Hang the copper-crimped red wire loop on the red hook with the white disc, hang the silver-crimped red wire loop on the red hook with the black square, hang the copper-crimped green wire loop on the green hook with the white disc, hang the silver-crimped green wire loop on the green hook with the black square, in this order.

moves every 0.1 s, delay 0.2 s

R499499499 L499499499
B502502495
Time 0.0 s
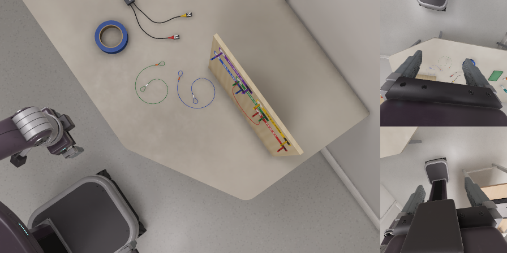C585 R473755189500600499557499418094e425664153 L424760268500600500443500582094e377663234

B506508483
B512517467
B518525452
B523530441
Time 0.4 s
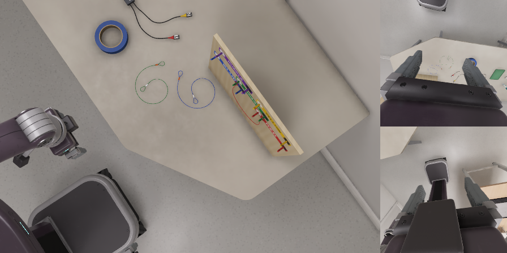C585 R474755187500600500554500416094e425664153 L427760267500600500445500584094e379663235

B526533433
B527535428
B527535428
B525532435
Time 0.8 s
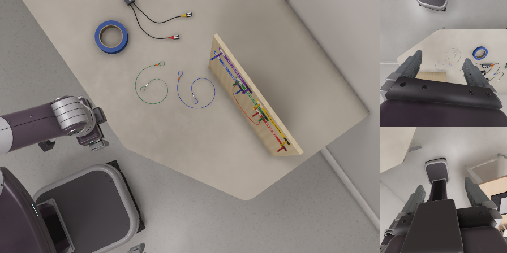C585 R477755186500600499536499407094e422664161 L447760274499600500463500593094e394663251

B521528444
B516521458
B510513473
hold
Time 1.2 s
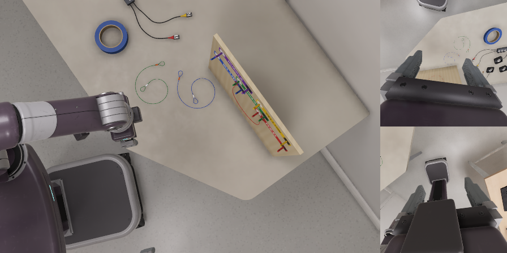C585 R479755184500600499521499402094e421664167 L463760275499600500478500598094e406663259

hold
hold
hold
hold
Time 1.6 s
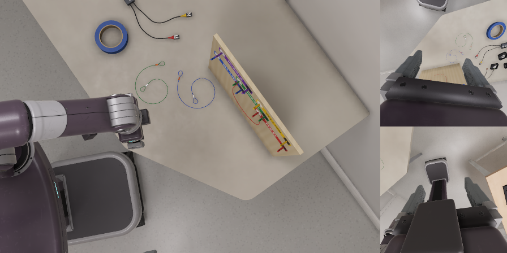C585 R479755182500600499518499402094e420664168 L466760274499600500481500598094e410663262

hold
R499502501 L499502501
R498509499e500509500 L498508499e500509500
R498517498e500518500 L498517498e500518500
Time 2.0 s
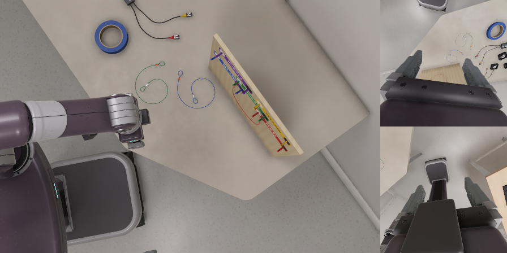C585 R480755183500600499519499402094e421664168 L466760274499600500481500598094e410663262

R499524499e501523500 L499524499e501524500
R500526500e502523501 L500526500e502524501
R499524500e500523500 L499524500e501522500
R499520500e499522500 L499521500e500521500
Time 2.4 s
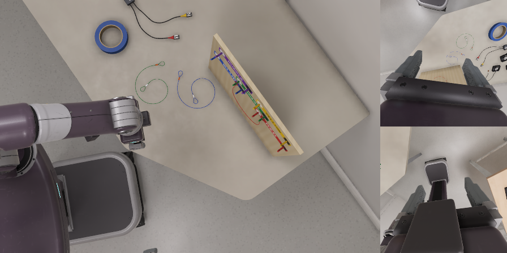C585 R479763182500600499519499402094e421670169 L466768274499600500481500598094e410670262

R498518500e499521500 L498519500e499521500
R498518500e499521500 L498517500e498521500
R499513500e498519499 L499512499e497519499
hold
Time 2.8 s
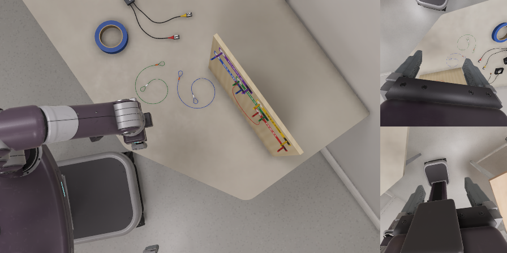C585 R479772182500600499519499402094e421679169 L466778274499600500481500598094e411679262

L499501500
hold
R498501499
hold
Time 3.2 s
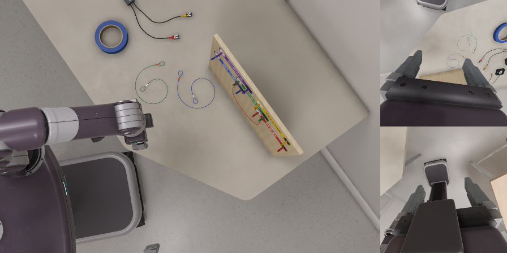C585 R480775182500600499519499402094e420684168 L466780274499600500481500598094e410683262

L500499500500498499495
L504500500499493497500
L508501500498486495489
L514502501496478492500
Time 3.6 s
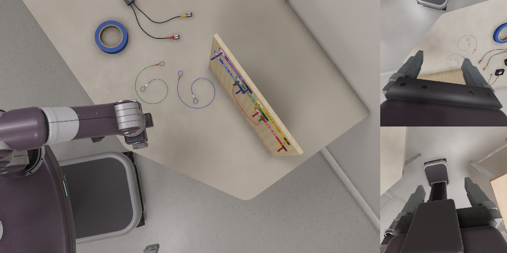C585 R480775182500600499519499402094e420684168 L466780274500600500479500598089e410683262

L519503501495473490490
L521503502495470489500
L521503502494469489489
L521502503494469488500
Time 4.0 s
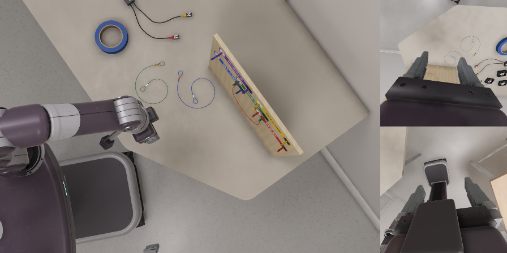C585 R479775182500600499519499402094e420684168 L474782275514599496444511582068e411684263

L521502503493469488489
L521501503493469488500
L521501504492469488489
L521502504492470488500
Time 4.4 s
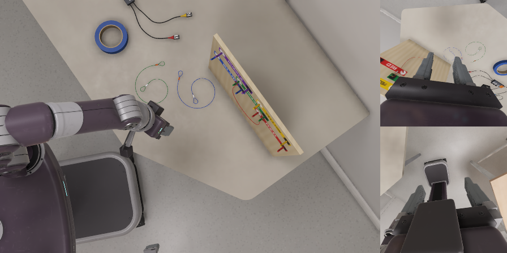C585 R479775182500600499519499402094e420684168 L482783276529596497420526553046e412685264

L521502505492470487488
L520501505491470487500
L519502505490471487490
L520502505489471486500
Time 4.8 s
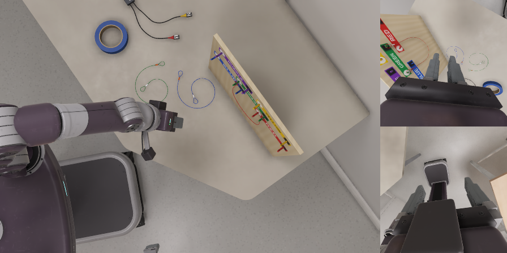C585 R480775182500600499519499402094e420684168 L492784278547588503412547505023e415686264

L520501506489472485500
L518501507490474486500
L515501507489475486500
L515501508488475485500
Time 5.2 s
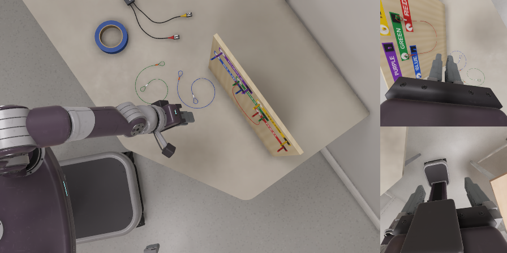C585 R480775182500600499519499402094e420684168 L501786281560579512428560464013e417691263

L516502508487475484500
L517502508486476483500
L516503508485476482500
L515503509484476481500
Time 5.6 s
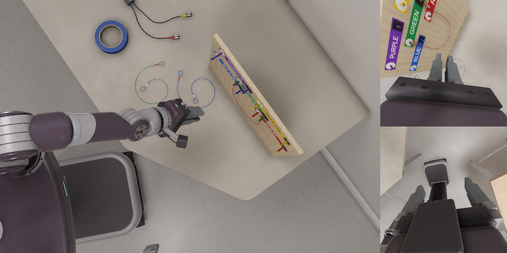C585 R479775182500600499519499402094e420684168 L507788284568570520455562436013e416700262

L514503509484477481500e502526498
Re500500500 L513502509484477481500e508519498
L513503509484478480500e513515498
L511503510484478480500e517513499
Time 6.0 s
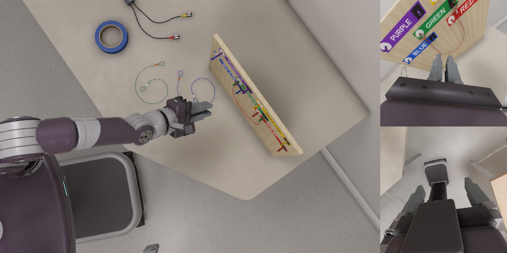C585 R479775182500600499519499402094e420684168 L513790289576557531497551414013e415713261

L511503509484479479500e518513498
Re500500500 L510503509484480479500e516517497
L508504509485481479500
L505502507488485483500
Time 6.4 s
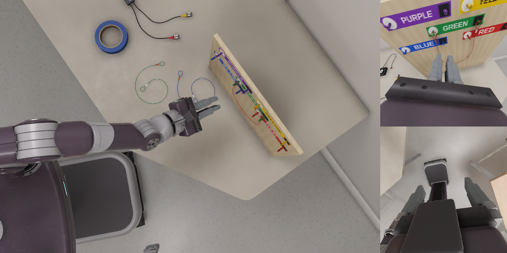C585 R480775182500600499519499402094e420684168 L519792293578542545540521411013e423720261

L503502504491489488500
L501500502495494493500
hold
hold
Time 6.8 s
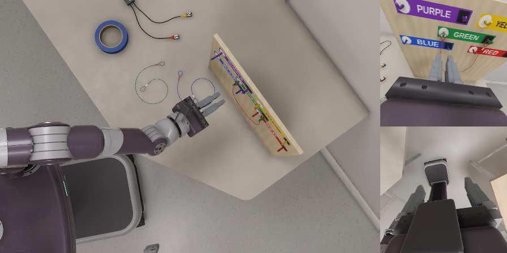C585 R479775182500600499519499402094e420684168 L521793296577535553557501418013e425725260

hold
R499499500
hold
L499498499
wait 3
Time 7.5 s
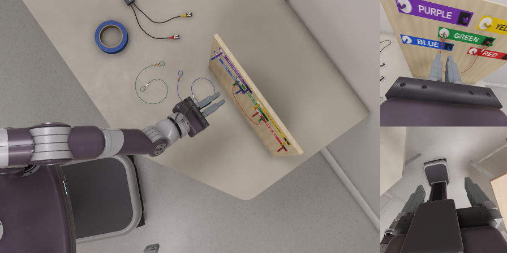C585 R480775182500600499519499402094e420684168 L521793296577534554557500418013e426726260

L504500505
L510501511500499500500
L515501517
L517501518
L515501515501500500500
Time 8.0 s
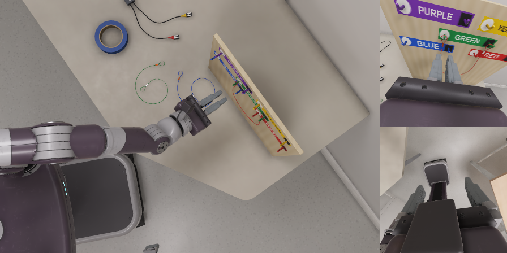C585 R479775182500600499519499402094e420684168 L524793299577534554558500418013e429727261

L511502510
L508502507
L506502506
L503501503
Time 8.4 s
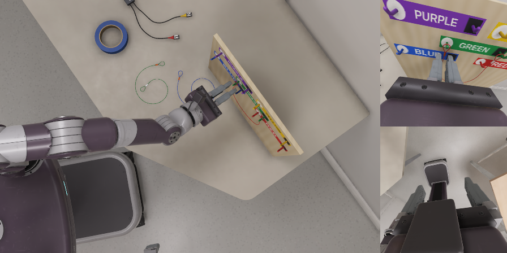C585 R480775182500600499519499402094e420684168 L530795305576534555558501419013e433731264

hold
hold
L499499499500500500487
hold
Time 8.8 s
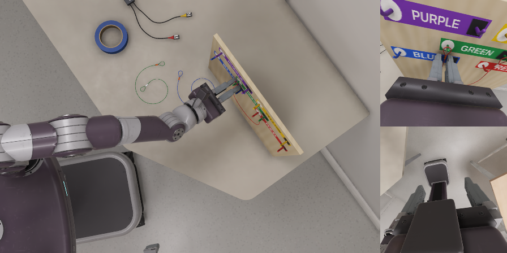C585 R480775182500600499519499402094e420684168 L532795306576534555558501419013e434732264

hold
hold
hold
hold
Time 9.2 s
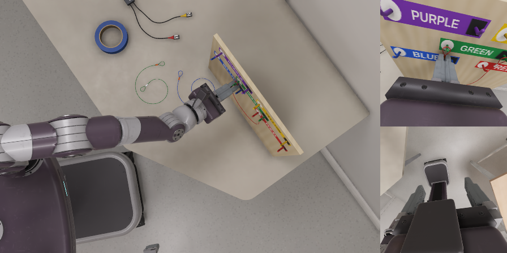C585 R479775182500600499519499402094e420684168 L532795306576534555558501419003e434732264

L497496498
L494492496
L492490495
L491491494
L489493492
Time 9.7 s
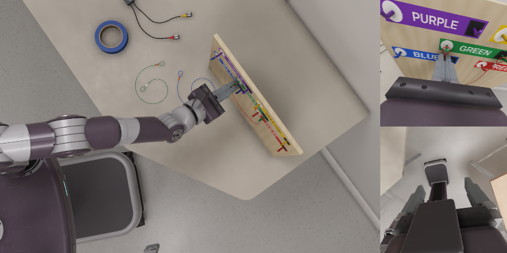C585 R480775182500600499519499402094e420684168 L531793305577534555558501418003e432729264

L488495490
L493500484499499502500
L501506477497500504500
L512511471495500505500
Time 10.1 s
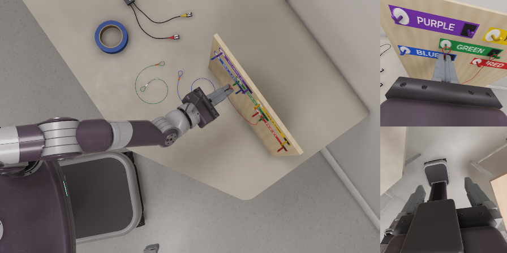C585 R479775182500600499519499402094e420684168 L527791302577534555558501418003e430727262

L519514467495500506500
L522514467495500507500
L521513468495500507500
L515509475496501505500
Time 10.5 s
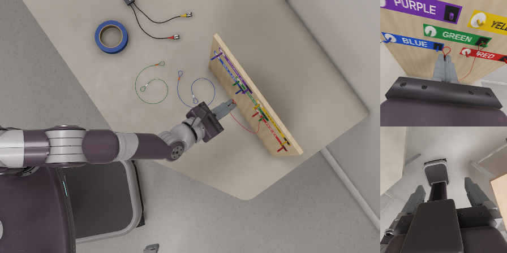C585 R480775182500600499519499402094e420684169 L531795291573542553559500419003e435727258

L509506483497501503500
L504502492
hold
hold
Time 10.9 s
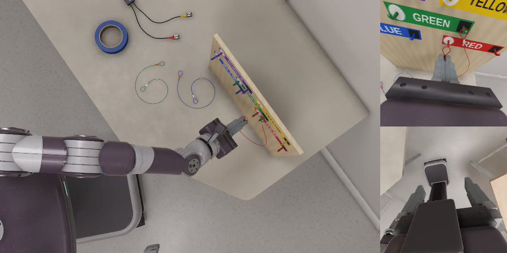C585 R480775182500600499519499402094e420684168 L538800280570551550558501419003e442728253

hold
hold
L503499503
L507499506
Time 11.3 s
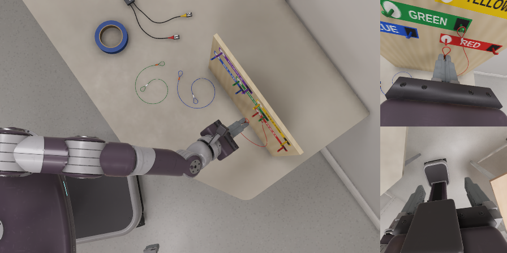C585 R479775182500600499519499402094e420684168 L539801279570551550558500419003e443729253

L507501507
L506503505
L505503504
L504504504
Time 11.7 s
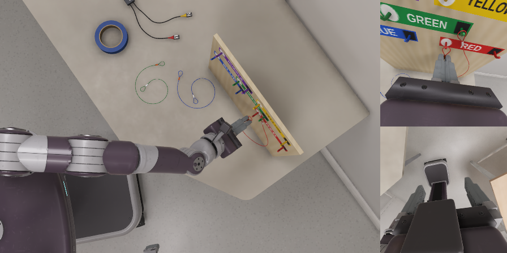C585 R480775182500600499519499402094e420684168 L541801281570551550558500419003e445730254

L504504505
L505504505
L505503504
L504503503500500500510
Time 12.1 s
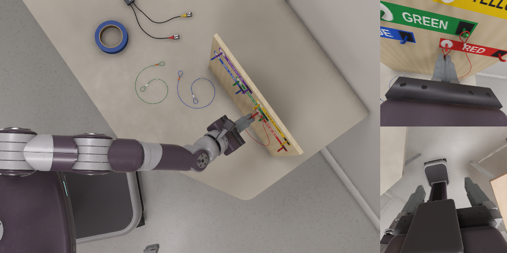C585 R479775182500600499519499402094e420684168 L543803283570551550558500419003e447732255

L502501502500500500509
hold
hold
hold
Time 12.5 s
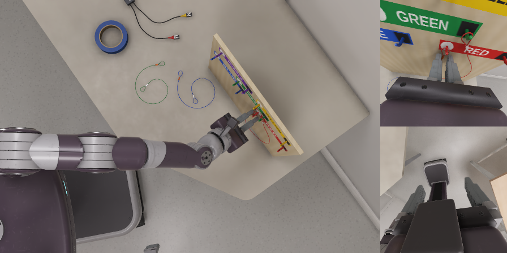C585 R480775182500600499519499402094e420684168 L546805285570551550558500419012e448735255

hold
hold
L492497495
L486495490500500499500
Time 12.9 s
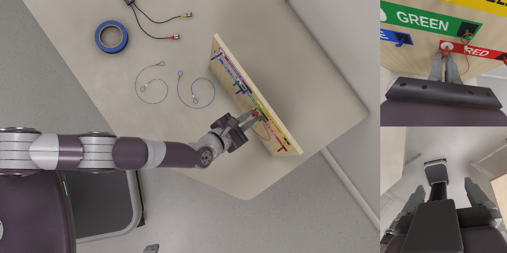C585 R479775182500600499519499402094e420684168 L546805285570551550558500419012e448735255

L483488485499500496500
L484483482498499492504
L492479484496499488500
L500477487495499484505
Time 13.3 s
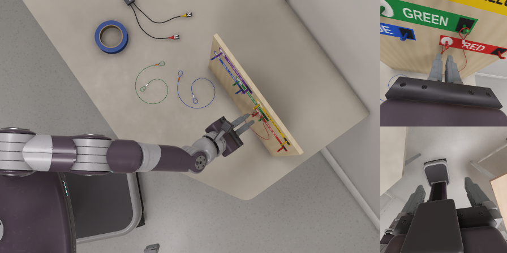C585 R479775182500600499519499402094e420684168 L541801280572549550558497419012e442731253

L505479491496499485500
L505483493497499487500
L503489496498499492500
hold
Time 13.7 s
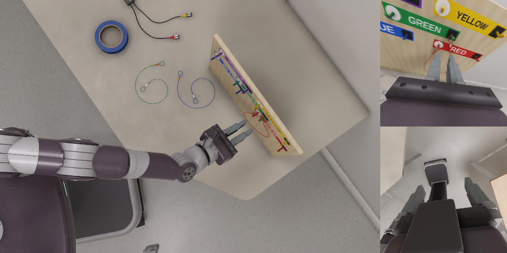C585 R479775182500600499519499402094e420684168 L540794275579538548557483420019e439731251

hold
L498499500
L499500500
L503501503
L508503506500500500496
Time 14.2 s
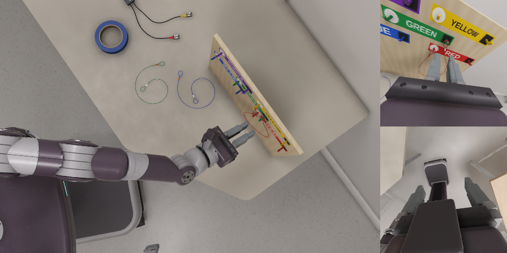C585 R479775182500600499519499402094e420684168 L541791274581533548557477421019e438732251

L512504508
L513504508
L511504507
L508503506
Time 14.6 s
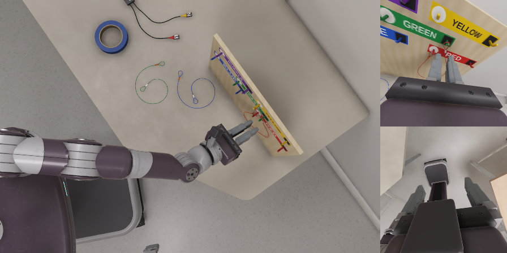C585 R479775182500600499519499402094e420684168 L545793276581534549557477421015e441734252

L507502505
L506501504
L503500502
L500500501
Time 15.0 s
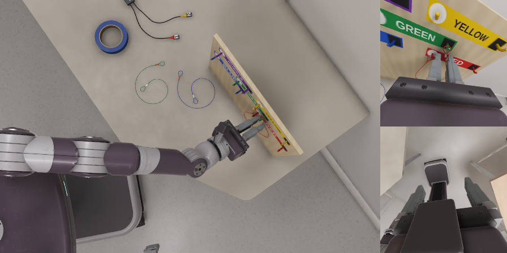C585 R480775182500600499519499402094e420684168 L549795279581534549557477421015e444737253

hold
L499498500500500500485
L499498500
hold
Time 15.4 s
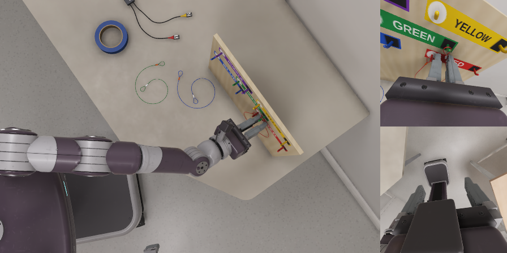C585 R480775182500600499519499402094e420684168 L550795280581534548557477421015e445738253

hold
hold
hold
L497495499
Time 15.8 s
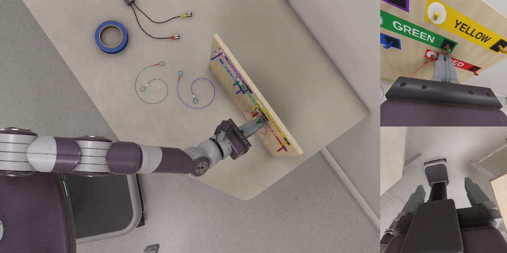C585 R480775182500600499519499402094e420684168 L550795280581534548557477421003e445738253

L495492497
L492491495
L490492494
L489492493
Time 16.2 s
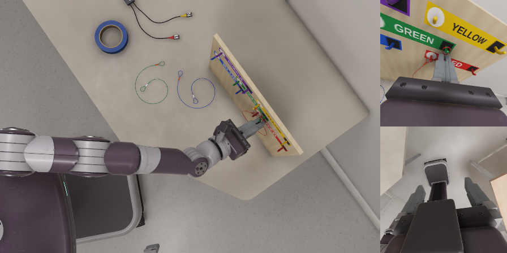C585 R480775182500600499519499402094e420684168 L549793279581534548557477421003e444737253

L489494491
L492499486502500502500
L497504480503500504500
L508510474504500506500
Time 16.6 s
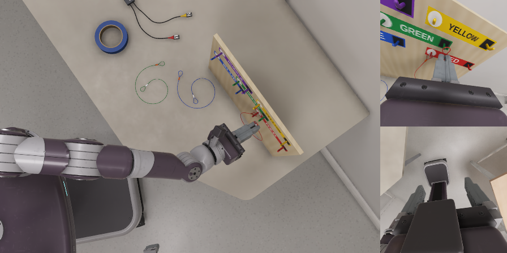C585 R479775182500600499519499402094e420684168 L545791275581534548557478421003e441733252

L518514469506500508500
L523516469506501510500
L521515471506501509500
L516510477505501507500
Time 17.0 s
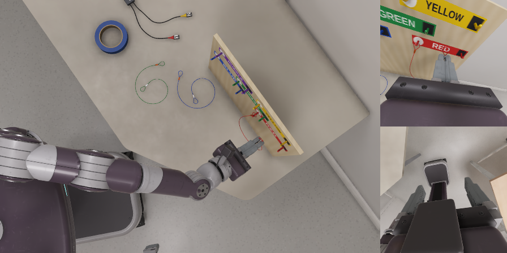C585 R480775182500600499519499402094e420684168 L550796264577538551559490420003e446736245

L509506484503501504500
L504502492501501502500
hold
hold
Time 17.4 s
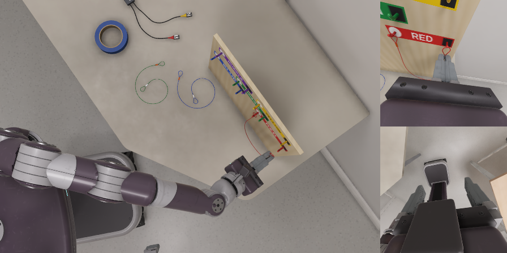C585 R480775182500600499519499402094e420684168 L556800255573542553559500419003e454744239

hold
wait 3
L499498501
hold
hold
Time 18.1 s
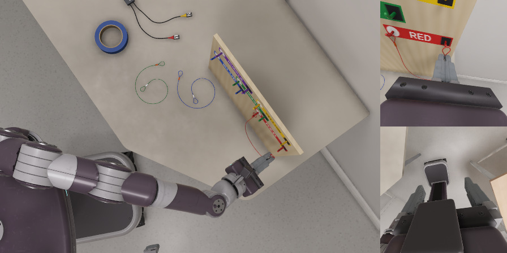C585 R480775182500600499519499402094e420684168 L557800255574542553558500419003e454744239

L498499501
hold
L500499501499502501500
L502500503497506504500
L504502504496509506500
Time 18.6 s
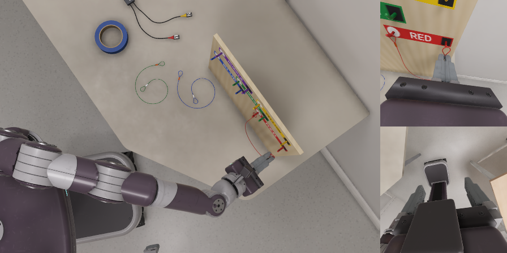C585 R480775182500600499519499402094e420684168 L557800256574543553558500419003e454743239

L505503505496509506500
L505503505497506504500
L505504506499503502500
L506505505
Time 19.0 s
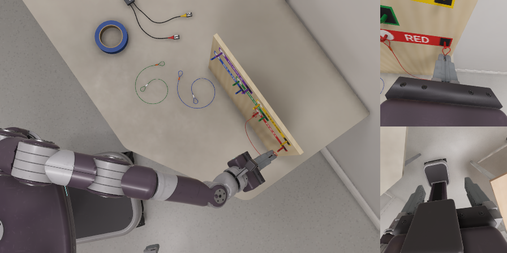C585 R479775182500600499519499402094e420684168 L559801257575550543550500413003e454740243

L506505505
L505504505
L505504505
L503503504500500500510
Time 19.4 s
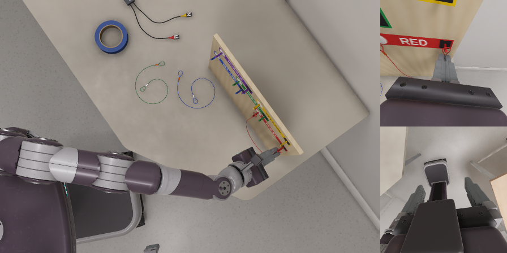C585 R480775182500600499519499402094e420684168 L562804259575552541547501412003e457743245

L501500502500500499509
hold
hold
hold
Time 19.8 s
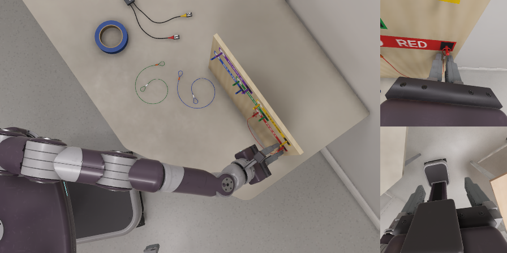C585 R480775182500600499519499402094e420684168 L563805261575551541548500412012e457745245

hold
hold
L492498497
L484497494500500501500
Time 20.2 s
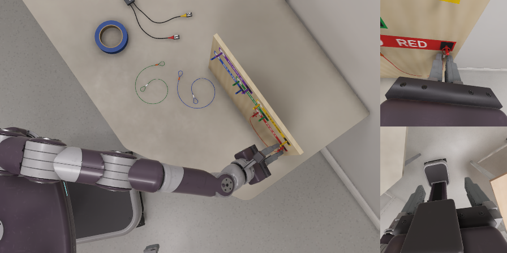C585 R480775182500600499519499402094e420684168 L563805260576551541548500412012e457745245

L474500498500501503500
L467505505500501505500
L459515518501502508500
L454524529501504511500
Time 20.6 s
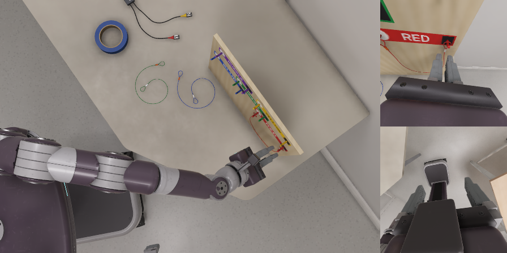C585 R480775182500600499519499402094e420684168 L558805259575552540547501412012e454740245

L451528537500504513500
L450527539500504513503
L451526541500504513500
L452526541499504513500
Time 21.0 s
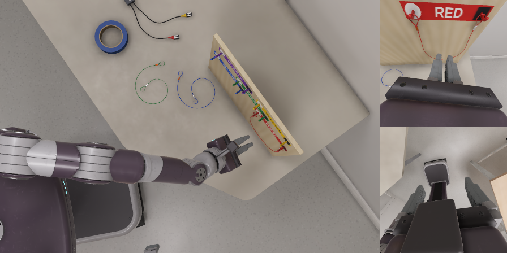C585 R480775182500600499519499402094e420684168 L540813269570561537542508409012e446733251

L452525542498504513500
L452524542498504513500
L452523542497504514500
L450523542496504515500
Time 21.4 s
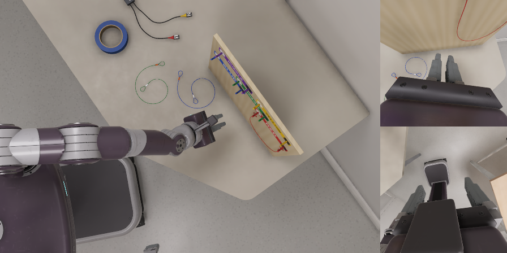C585 R479775182500600499519499402094e420684168 L521824285560573532534513407015e439730262

L450521542494502516500
L451519541494501516500
L464513529495500513500
L478508517497500508500
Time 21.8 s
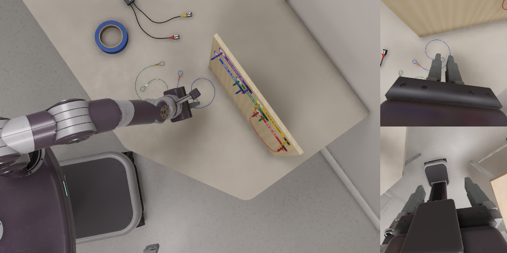C585 R479775182500600499519499402094e420684168 L501833302545586524526514404015e436727274

L485505511498500506500
L487504509498500505500
L487503509497499505500
L487503510497499504500
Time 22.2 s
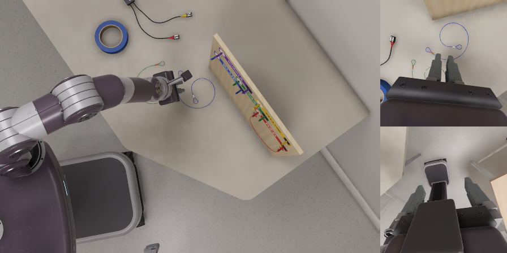C585 R480775182500600499519499402094e420684168 L490837312533592519524511403015e440723285

L488503510498500504500
L489503509498500504500
L487504509497500505500
Re501501500 L486505513496500506500e498504516
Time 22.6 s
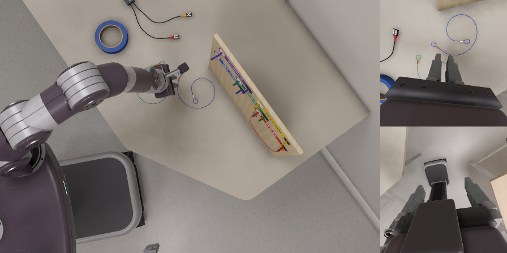C585 R479775182500600499519499402094e420684168 L486839316527595515524509403015e443721291

L484505518496500508500
L477505521496500510500
L476501525496500510500
L476507526495501510500
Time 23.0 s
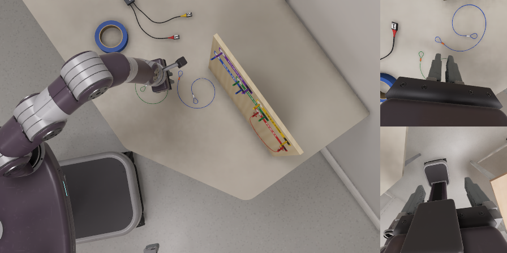C585 R480775182500600499519499402094e420684168 L480842321520598509522504403015e443723299

L474511531495502512500
L477519526496502511500
L487526514498502506500
L496526504500501502500
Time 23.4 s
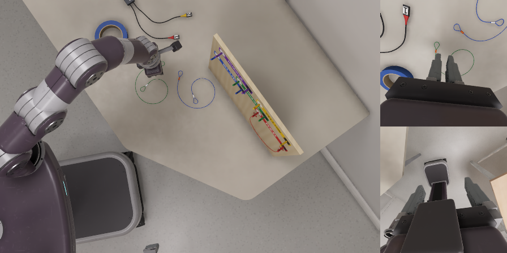C585 R479775182500600499519499402094e420684168 L469846333504600501520500402015e440731307

L499520499
L500512498
hold
hold
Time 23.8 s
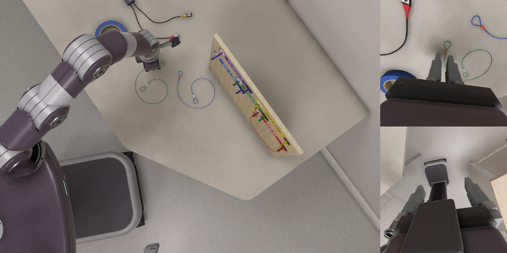C585 R480775183500600499519499402094e420684168 L467855335500600500519500402015e441738310

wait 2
L500499499
L500499498
L500499498
hold
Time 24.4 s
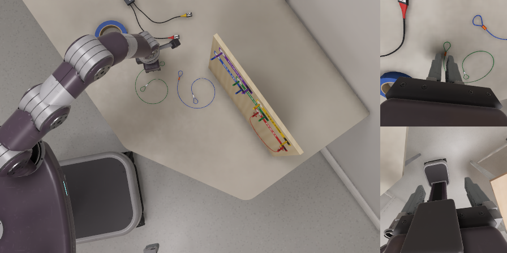C585 R479775183500600499519499402094e420684168 L468857335500600500519500402015e442739310

hold
hold
L499501499500499500500
L499503498
L499504498500499500500
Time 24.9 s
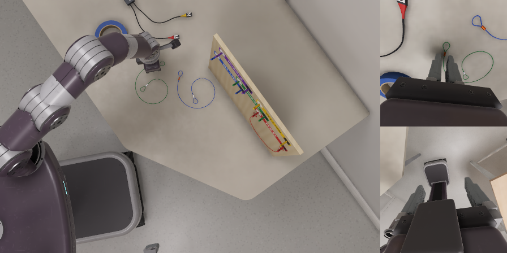C585 R479775183500600499519499402094e420684168 L468857335500600500519500402015e442739310

L499504498500499500500
L499503499
L499503499
L499503499
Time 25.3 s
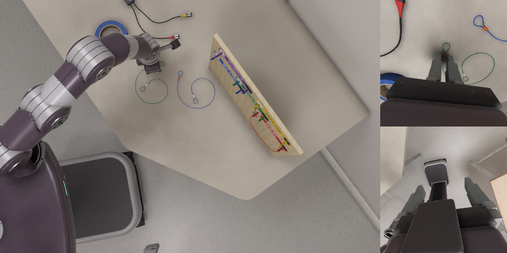C585 R479775183500600499519499402094e420684168 L468859334500600500521500402015e442741310

L499503499
L500503499
L499499499
hold
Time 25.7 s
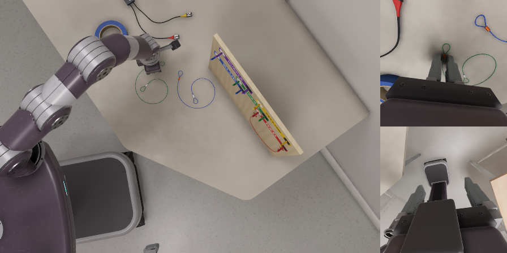C585 R479775182500600499519499402094e420684168 L468860334500600500521500402015e442742310

L500499500
hold
hold
hold
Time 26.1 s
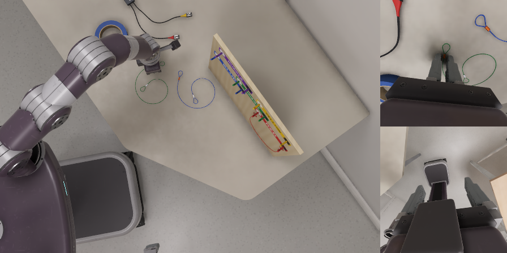C585 R479775183500600499519499402094e420684168 L468860334500600500521500402015e442742310

L499499499500500500485
L500499499
hold
hold
hold
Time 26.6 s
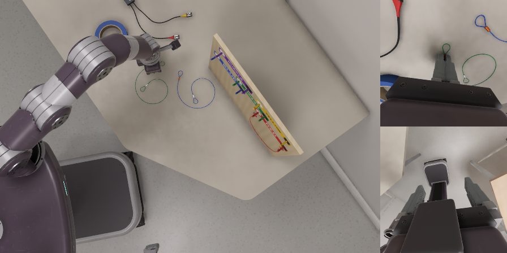C585 R479775183500600499519499402094e420684168 L468860334500600500521500402003e442742310

hold
L499492499501499499500
L500485499503499497500
L503482499506498493500
L505484498510496488500
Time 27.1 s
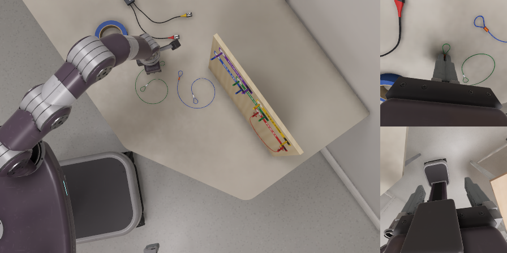C585 R480775183500600499519499402094e420684168 L468859334501600501521501402003e442741310

L506486497513495485500
L505485497513496484500
L505483496513496484500
L505482495513496483500
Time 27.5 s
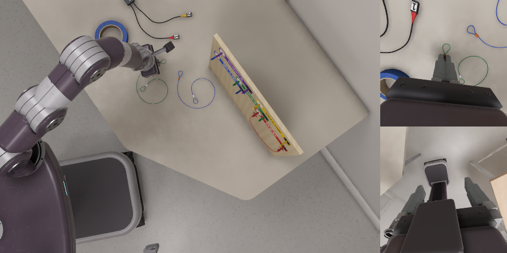C585 R479775182500600499519499402094e420684168 L470853334518597516528511405003e441732307

L503481495513496483500
L502479494512496483500
L501477492512497484500
L499475490512497484500
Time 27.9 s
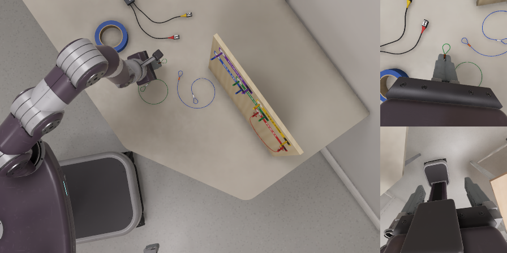C585 R479775182500600499519499402094e420684168 L472844332541584537538521410003e441726303

L498470489512497485500
L497464486513497485500
L496455483515497487500
Re500499500 L496446481516496490500e503479465
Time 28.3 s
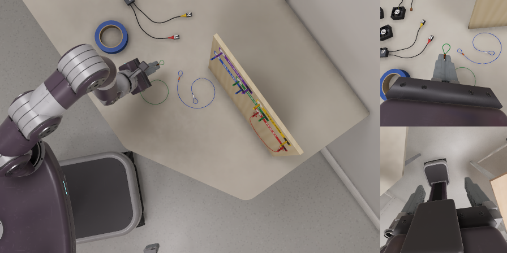C585 R479775183500600499519499402094e420684168 L472833328554568550546526415003e442725300

Re501498500 L497439481513494492500e493465455
Re501498500 L499433483511493493500e479455449
Re501498500 L501430488508492493500e465450451
Re501498500 L504430492505491493500e453451456
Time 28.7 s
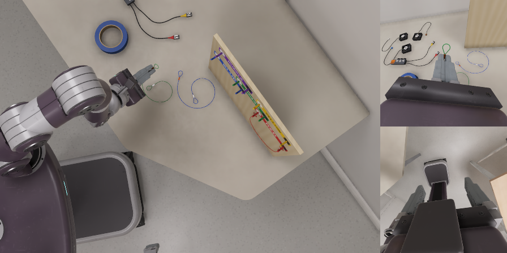C585 R480775182500600499519499402094e420683168 L470810320558549565555535424003e442716287

L508430493503493492500e448455463
Re501499500 L513432491502496491500e448463470
L523437486501501490500e455473477
L535445480500505490500
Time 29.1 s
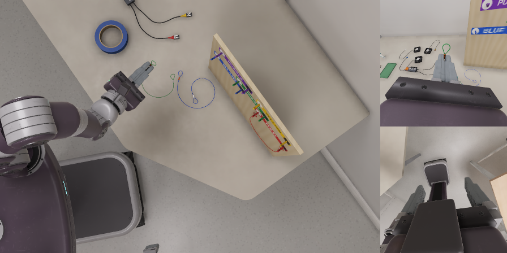C585 R479775182500600499519499402094e421683169 L472781317556537574566534433003e424695269

L549460475498509492500
L559477472497511493500
L563495471496511495500
L563507472496511497500
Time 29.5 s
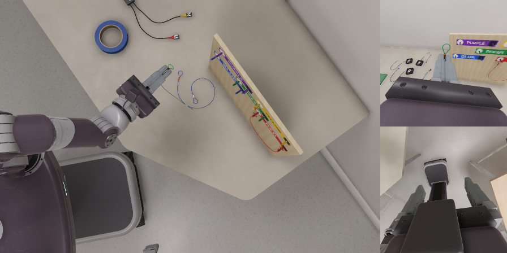C585 R479775182500600499519499402094e421683169 L489762308565530569565525428003e411687261

L557518476496510499500
L547526481496508499500
L530533492497505499500
L515538501
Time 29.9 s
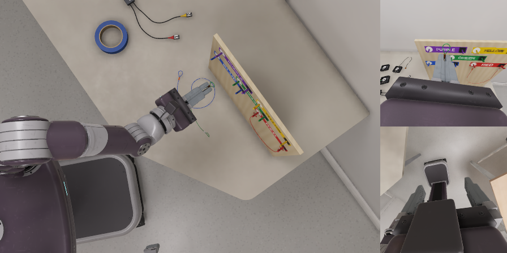C585 R480775182500600499519499402094e421683169 L514766298575531559556519419003e424693260

L507541507
L506540509
L505533507
L503523504
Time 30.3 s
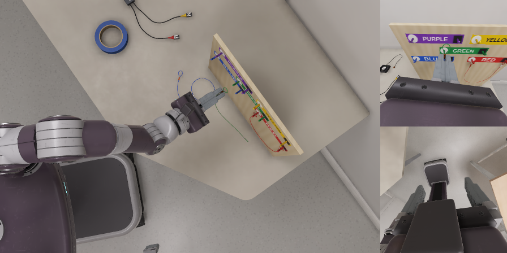C585 R479775182500600499519499402094e421683169 L521782298576532556554517417003e437703261

L500511502
L498504501
hold
hold
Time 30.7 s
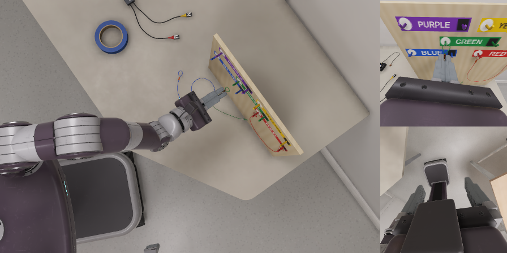C585 R480775182500600499519499402094e421683169 L523790300577532556553516417003e444711263

hold
hold
hold
L499500501
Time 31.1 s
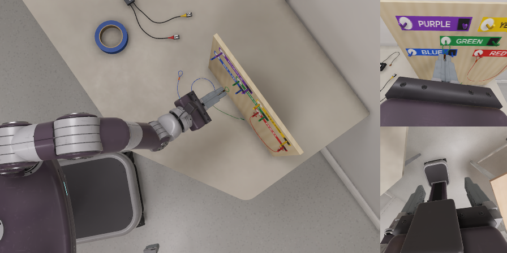C585 R480775182500600499519499402094e421683169 L522790300577532556553516417003e444711263

hold
hold
hold
hold
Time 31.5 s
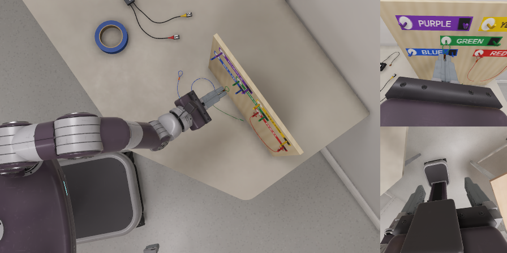C585 R479775182500600499519499402094e421683169 L522790300577532556553516417003e444711263

hold
hold
L502498502497501504500
L505498504495501507500
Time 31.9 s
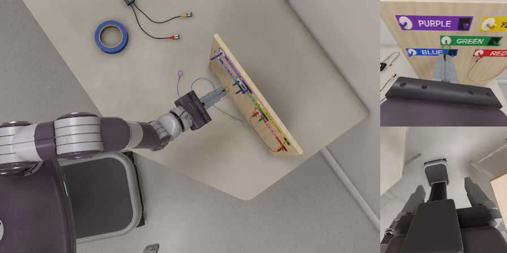C585 R479775182500600499519499402094e421683169 L523790300577532556553516417003e444711263

L507499505495501507500
L506501504
L506503504499500501500
L505504504
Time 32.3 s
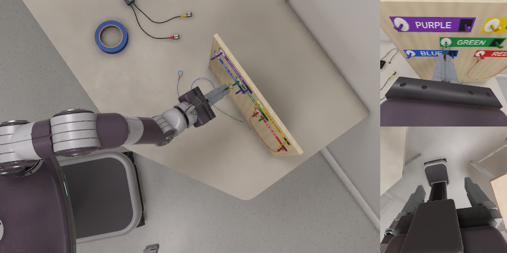C585 R479775182500600499519499402094e421683169 L525790302574541553551516416003e443709265

L505504504
L504504504
L504505504
L504503503500500500515
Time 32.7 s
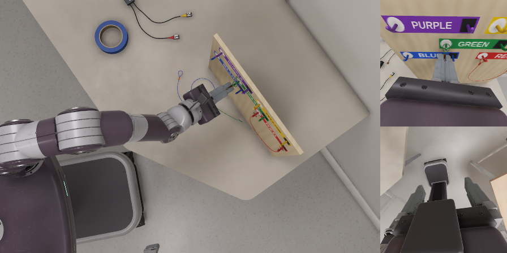C585 R480775182500600499519499402094e421683169 L528792304574542553551516416003e444711266

L502502502
hold
hold
L499498499
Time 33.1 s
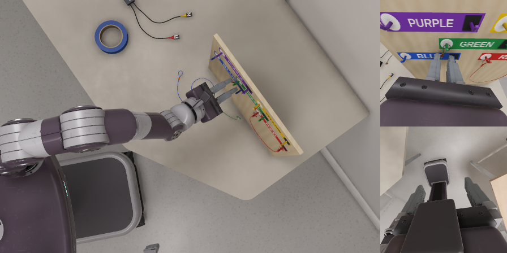C585 R480775182500600499519499402094e421683169 L529794305574542553551516416018e446713267

hold
hold
hold
hold
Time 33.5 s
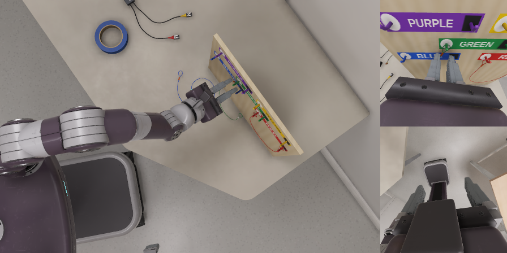C585 R479775182500600499519499402094e421683169 L529794305574542553551516416018e446713267

hold
hold
hold
hold
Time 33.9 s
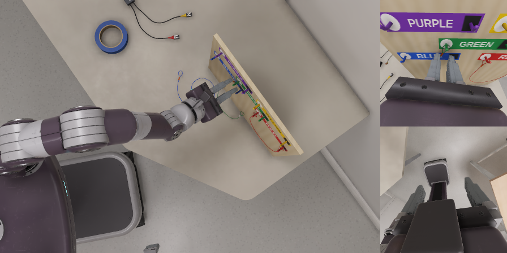C585 R479775182500600499519499402094e421683169 L529794305574542553551516416018e446713267

hold
hold
L492497498
L484494496
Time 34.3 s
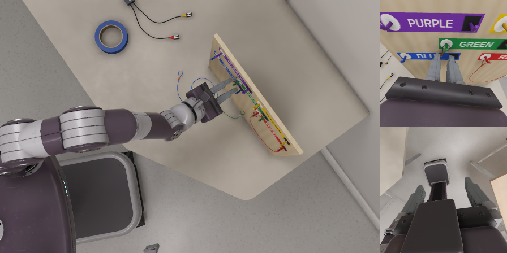C585 R479775182500600499519499402094e421683169 L529794305574542553551516416018e446713267

L476494493
L474497490498498501497
L483514481493494503500
L494532473487489504497
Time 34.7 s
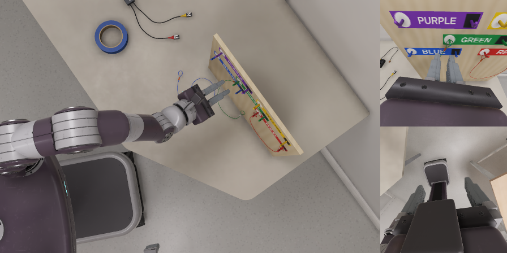C585 R479775182500600499519499402094e421683169 L521792302573543553552515416015e442709265

L501546468484486504500
L502550467483484505500
L502555469482484505500
L504556473482485504500
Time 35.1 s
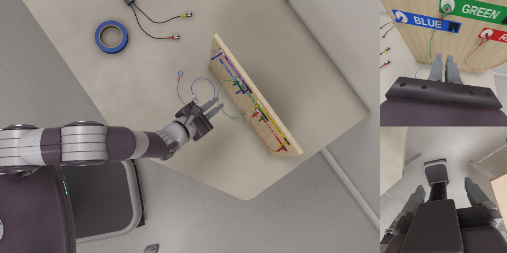C585 R480775182500600499519499402094e421683169 L520807292563555555564504423012e446714259

L505554480483487503500
L505546486485489502500
L504533491489492501500
L502522494493495501500
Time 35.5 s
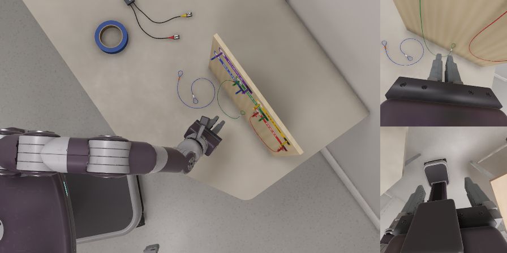C585 R480775182500600499519499402094e421683169 L522830282547572551579491439012e456728253

L501509498
L499502500
hold
hold
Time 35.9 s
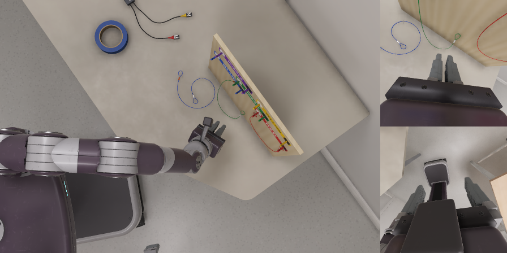C585 R480775182500600499519499402094e421683169 L524838280543576548583487446012e459736253

hold
hold
L504503503502502498500
L510508506505504497500
L516513509507505496500
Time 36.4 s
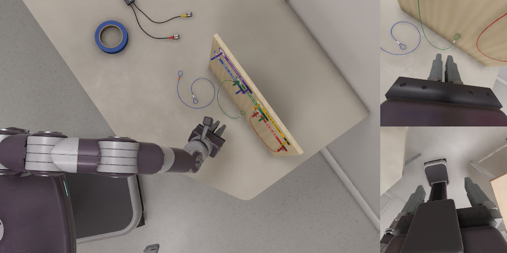C585 R480775182500600499519499402094e421683169 L524838280544576548583487445012e459736253

L520516511509507495500
L522517512511508495500
L522517511511508495500
L518514509509507495500
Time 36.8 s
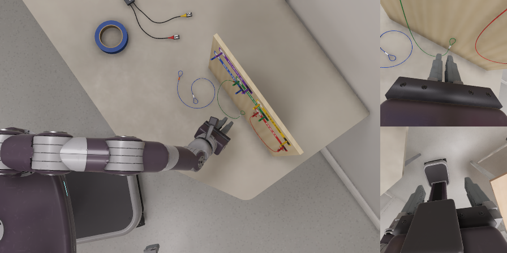C585 R480775182500600499519499402094e421683169 L531844284552568552577489437012e462745254

L514511508507505496500
L510508507504503497500
L508506506
L506505505
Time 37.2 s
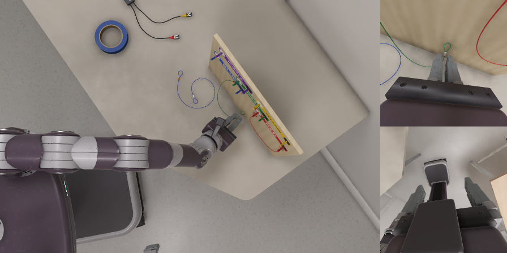C585 R480775182500600499519499402094e421683169 L539850288559559555571493430012e463758255

L504504505
L502502503
hold
hold
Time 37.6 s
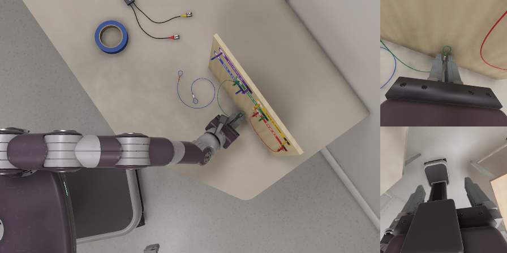C585 R480775182500600499519499402094e421683169 L541853290560558555571493430012e463764257

L499498499500500500488
hold
hold
hold
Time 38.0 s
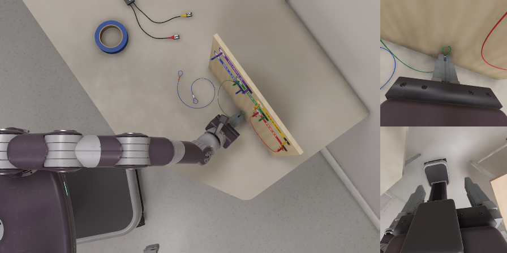C585 R479775182500600499519499402094e421683169 L541852290560558555571493430003e463764257

L496493498
L492486494
L490477488502501500500
L489468483504501500500
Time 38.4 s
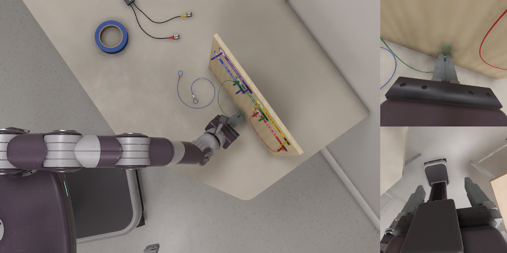C585 R480775182500600499519499402094e421683169 L541851289560558555571493430003e463763257

L489456478506502499500
L489447475507502498500
L491440476508503497500
L495436480508504495500
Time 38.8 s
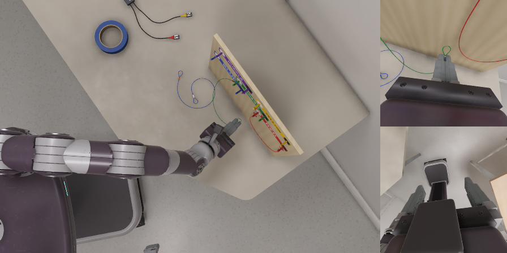C585 R480775182500600499519499402094e421683169 L536833280563553556568497427003e460745250

L503434488508505494500
L510434495507505493500
L514442501506505493500
Re501501500 L514450505506505493500e494477506
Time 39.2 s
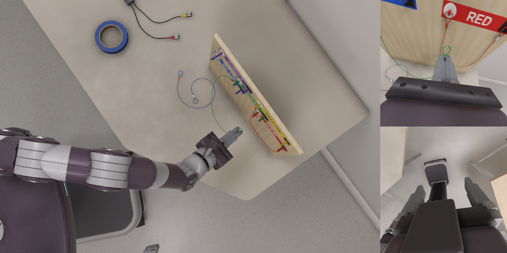C585 R479775182500600499519499402094e421683169 L536810274570543557563500422003e455731246

L511463506504503495500
L506477504503502497500
L503488502
hold
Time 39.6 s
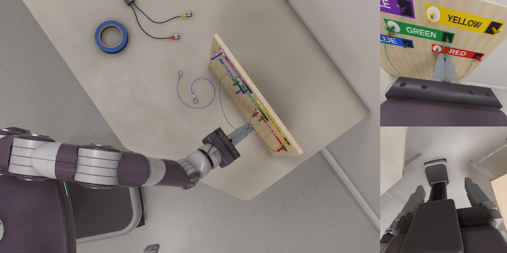C585 R480775182500600499519499402094e421683169 L542791276577533555558500419003e452720248

hold
L499499500
hold
L500499501498500501500
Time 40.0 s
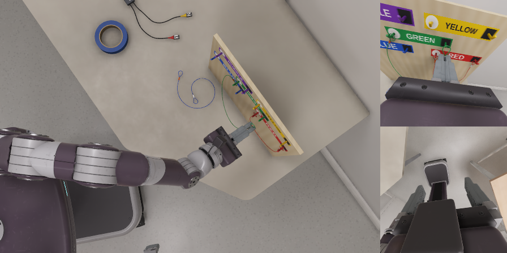C585 R480775182500600499519499402094e421683169 L542790276577532555558501418003e452720248

L503500503496500505500
L505501505495500507500
L506502506496500505500
L506503505498500503500
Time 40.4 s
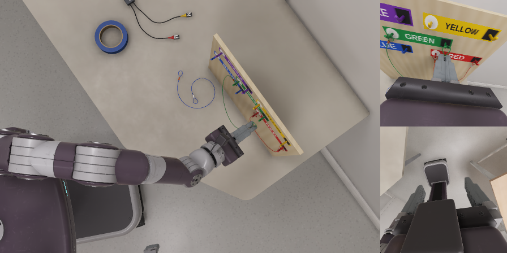C585 R479775182500600499519499402094e421683169 L544791277575538554558500419003e451719249

L505504504
L505504504
L505504505
L504504505
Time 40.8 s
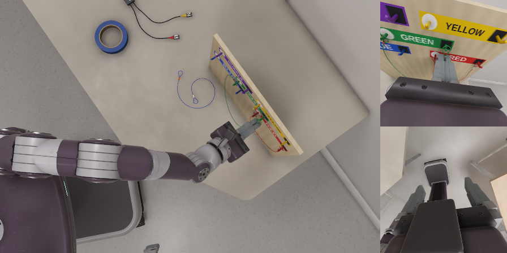C585 R480775182500600499519499402094e421683169 L546793279574542553558501419003e453720251

L504504504
L503503503500500499510
L501501502500500499509
L499500501500500500500
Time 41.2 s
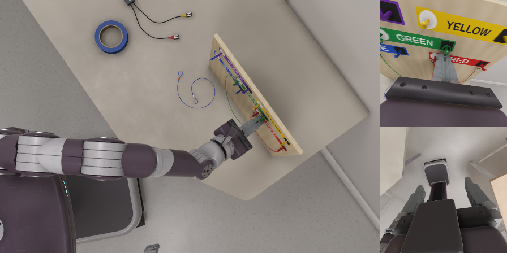C585 R480775182500600499519499402094e421683169 L549795281574542553558500419006e454723252

hold
hold
hold
hold
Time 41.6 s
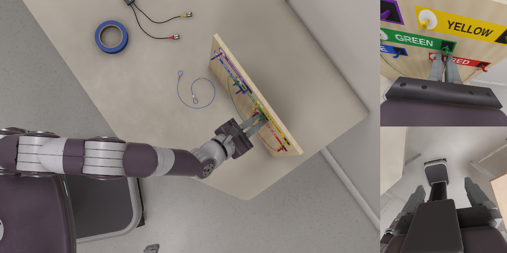C585 R480775182500600499519499402094e421683169 L549795281574542553558500419012e455724252

hold
L495497494
L490496487500500500503
L484493481
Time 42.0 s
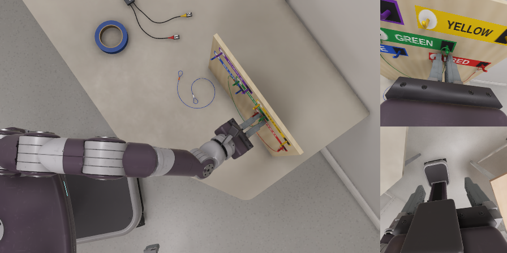C585 R480775182500600499519499402094e421683169 L549795281574542553558500419012e455724252

L480491477500500500514
L473488474
L467487473500500500515
L465485475
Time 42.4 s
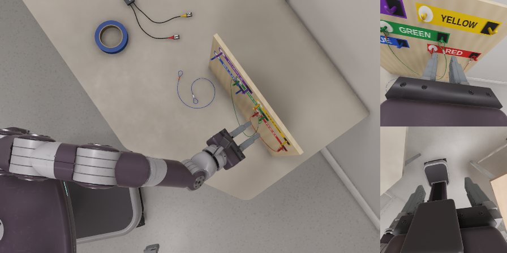C585 R479775182500600499519499402094e421683169 L542792272574542553558500418029e452719248

L466486477500499500506
L474489483
L483493489
L492496495
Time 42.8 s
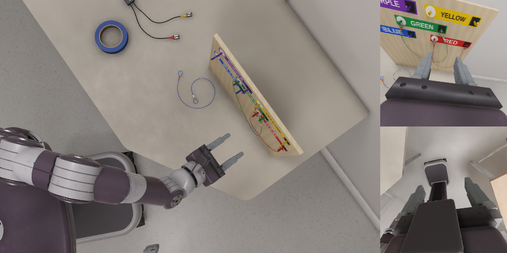C585 R479775182500600499519499402094e421683169 L529786262574541553558500418050e443710242

hold
hold
hold
hold
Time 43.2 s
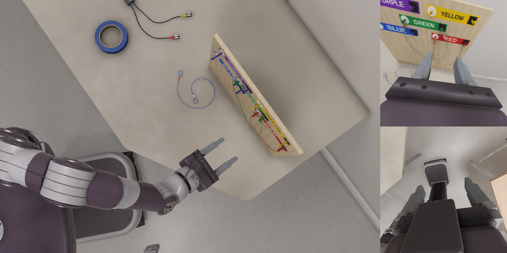C585 R480775182500600499519499402094e421683169 L526785260574542553558500419050e440707240

hold
L498499501
hold
hold
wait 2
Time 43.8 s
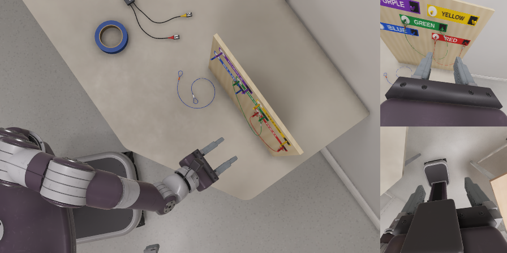C585 R480775182500600499519499402094e421683169 L526785260574542553558500419050e440707240

hold
hold
hold
hold
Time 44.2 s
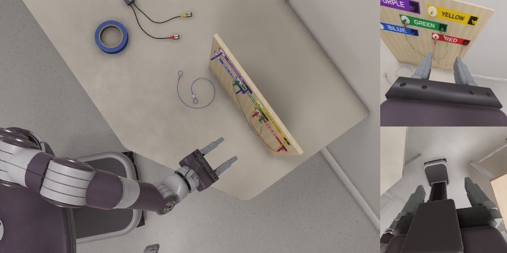C585 R480775182500600499519499402094e421683169 L526785260574542553558500419050e440707240

hold
hold
hold
hold
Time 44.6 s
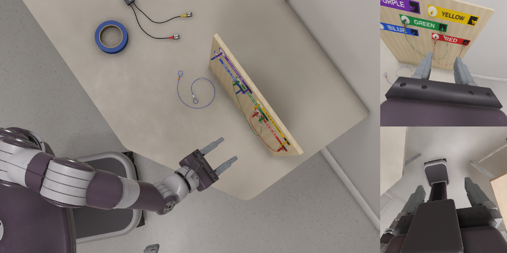C585 R480775182500600499519499402094e421683169 L526785260574542553558500419050e440707240

done
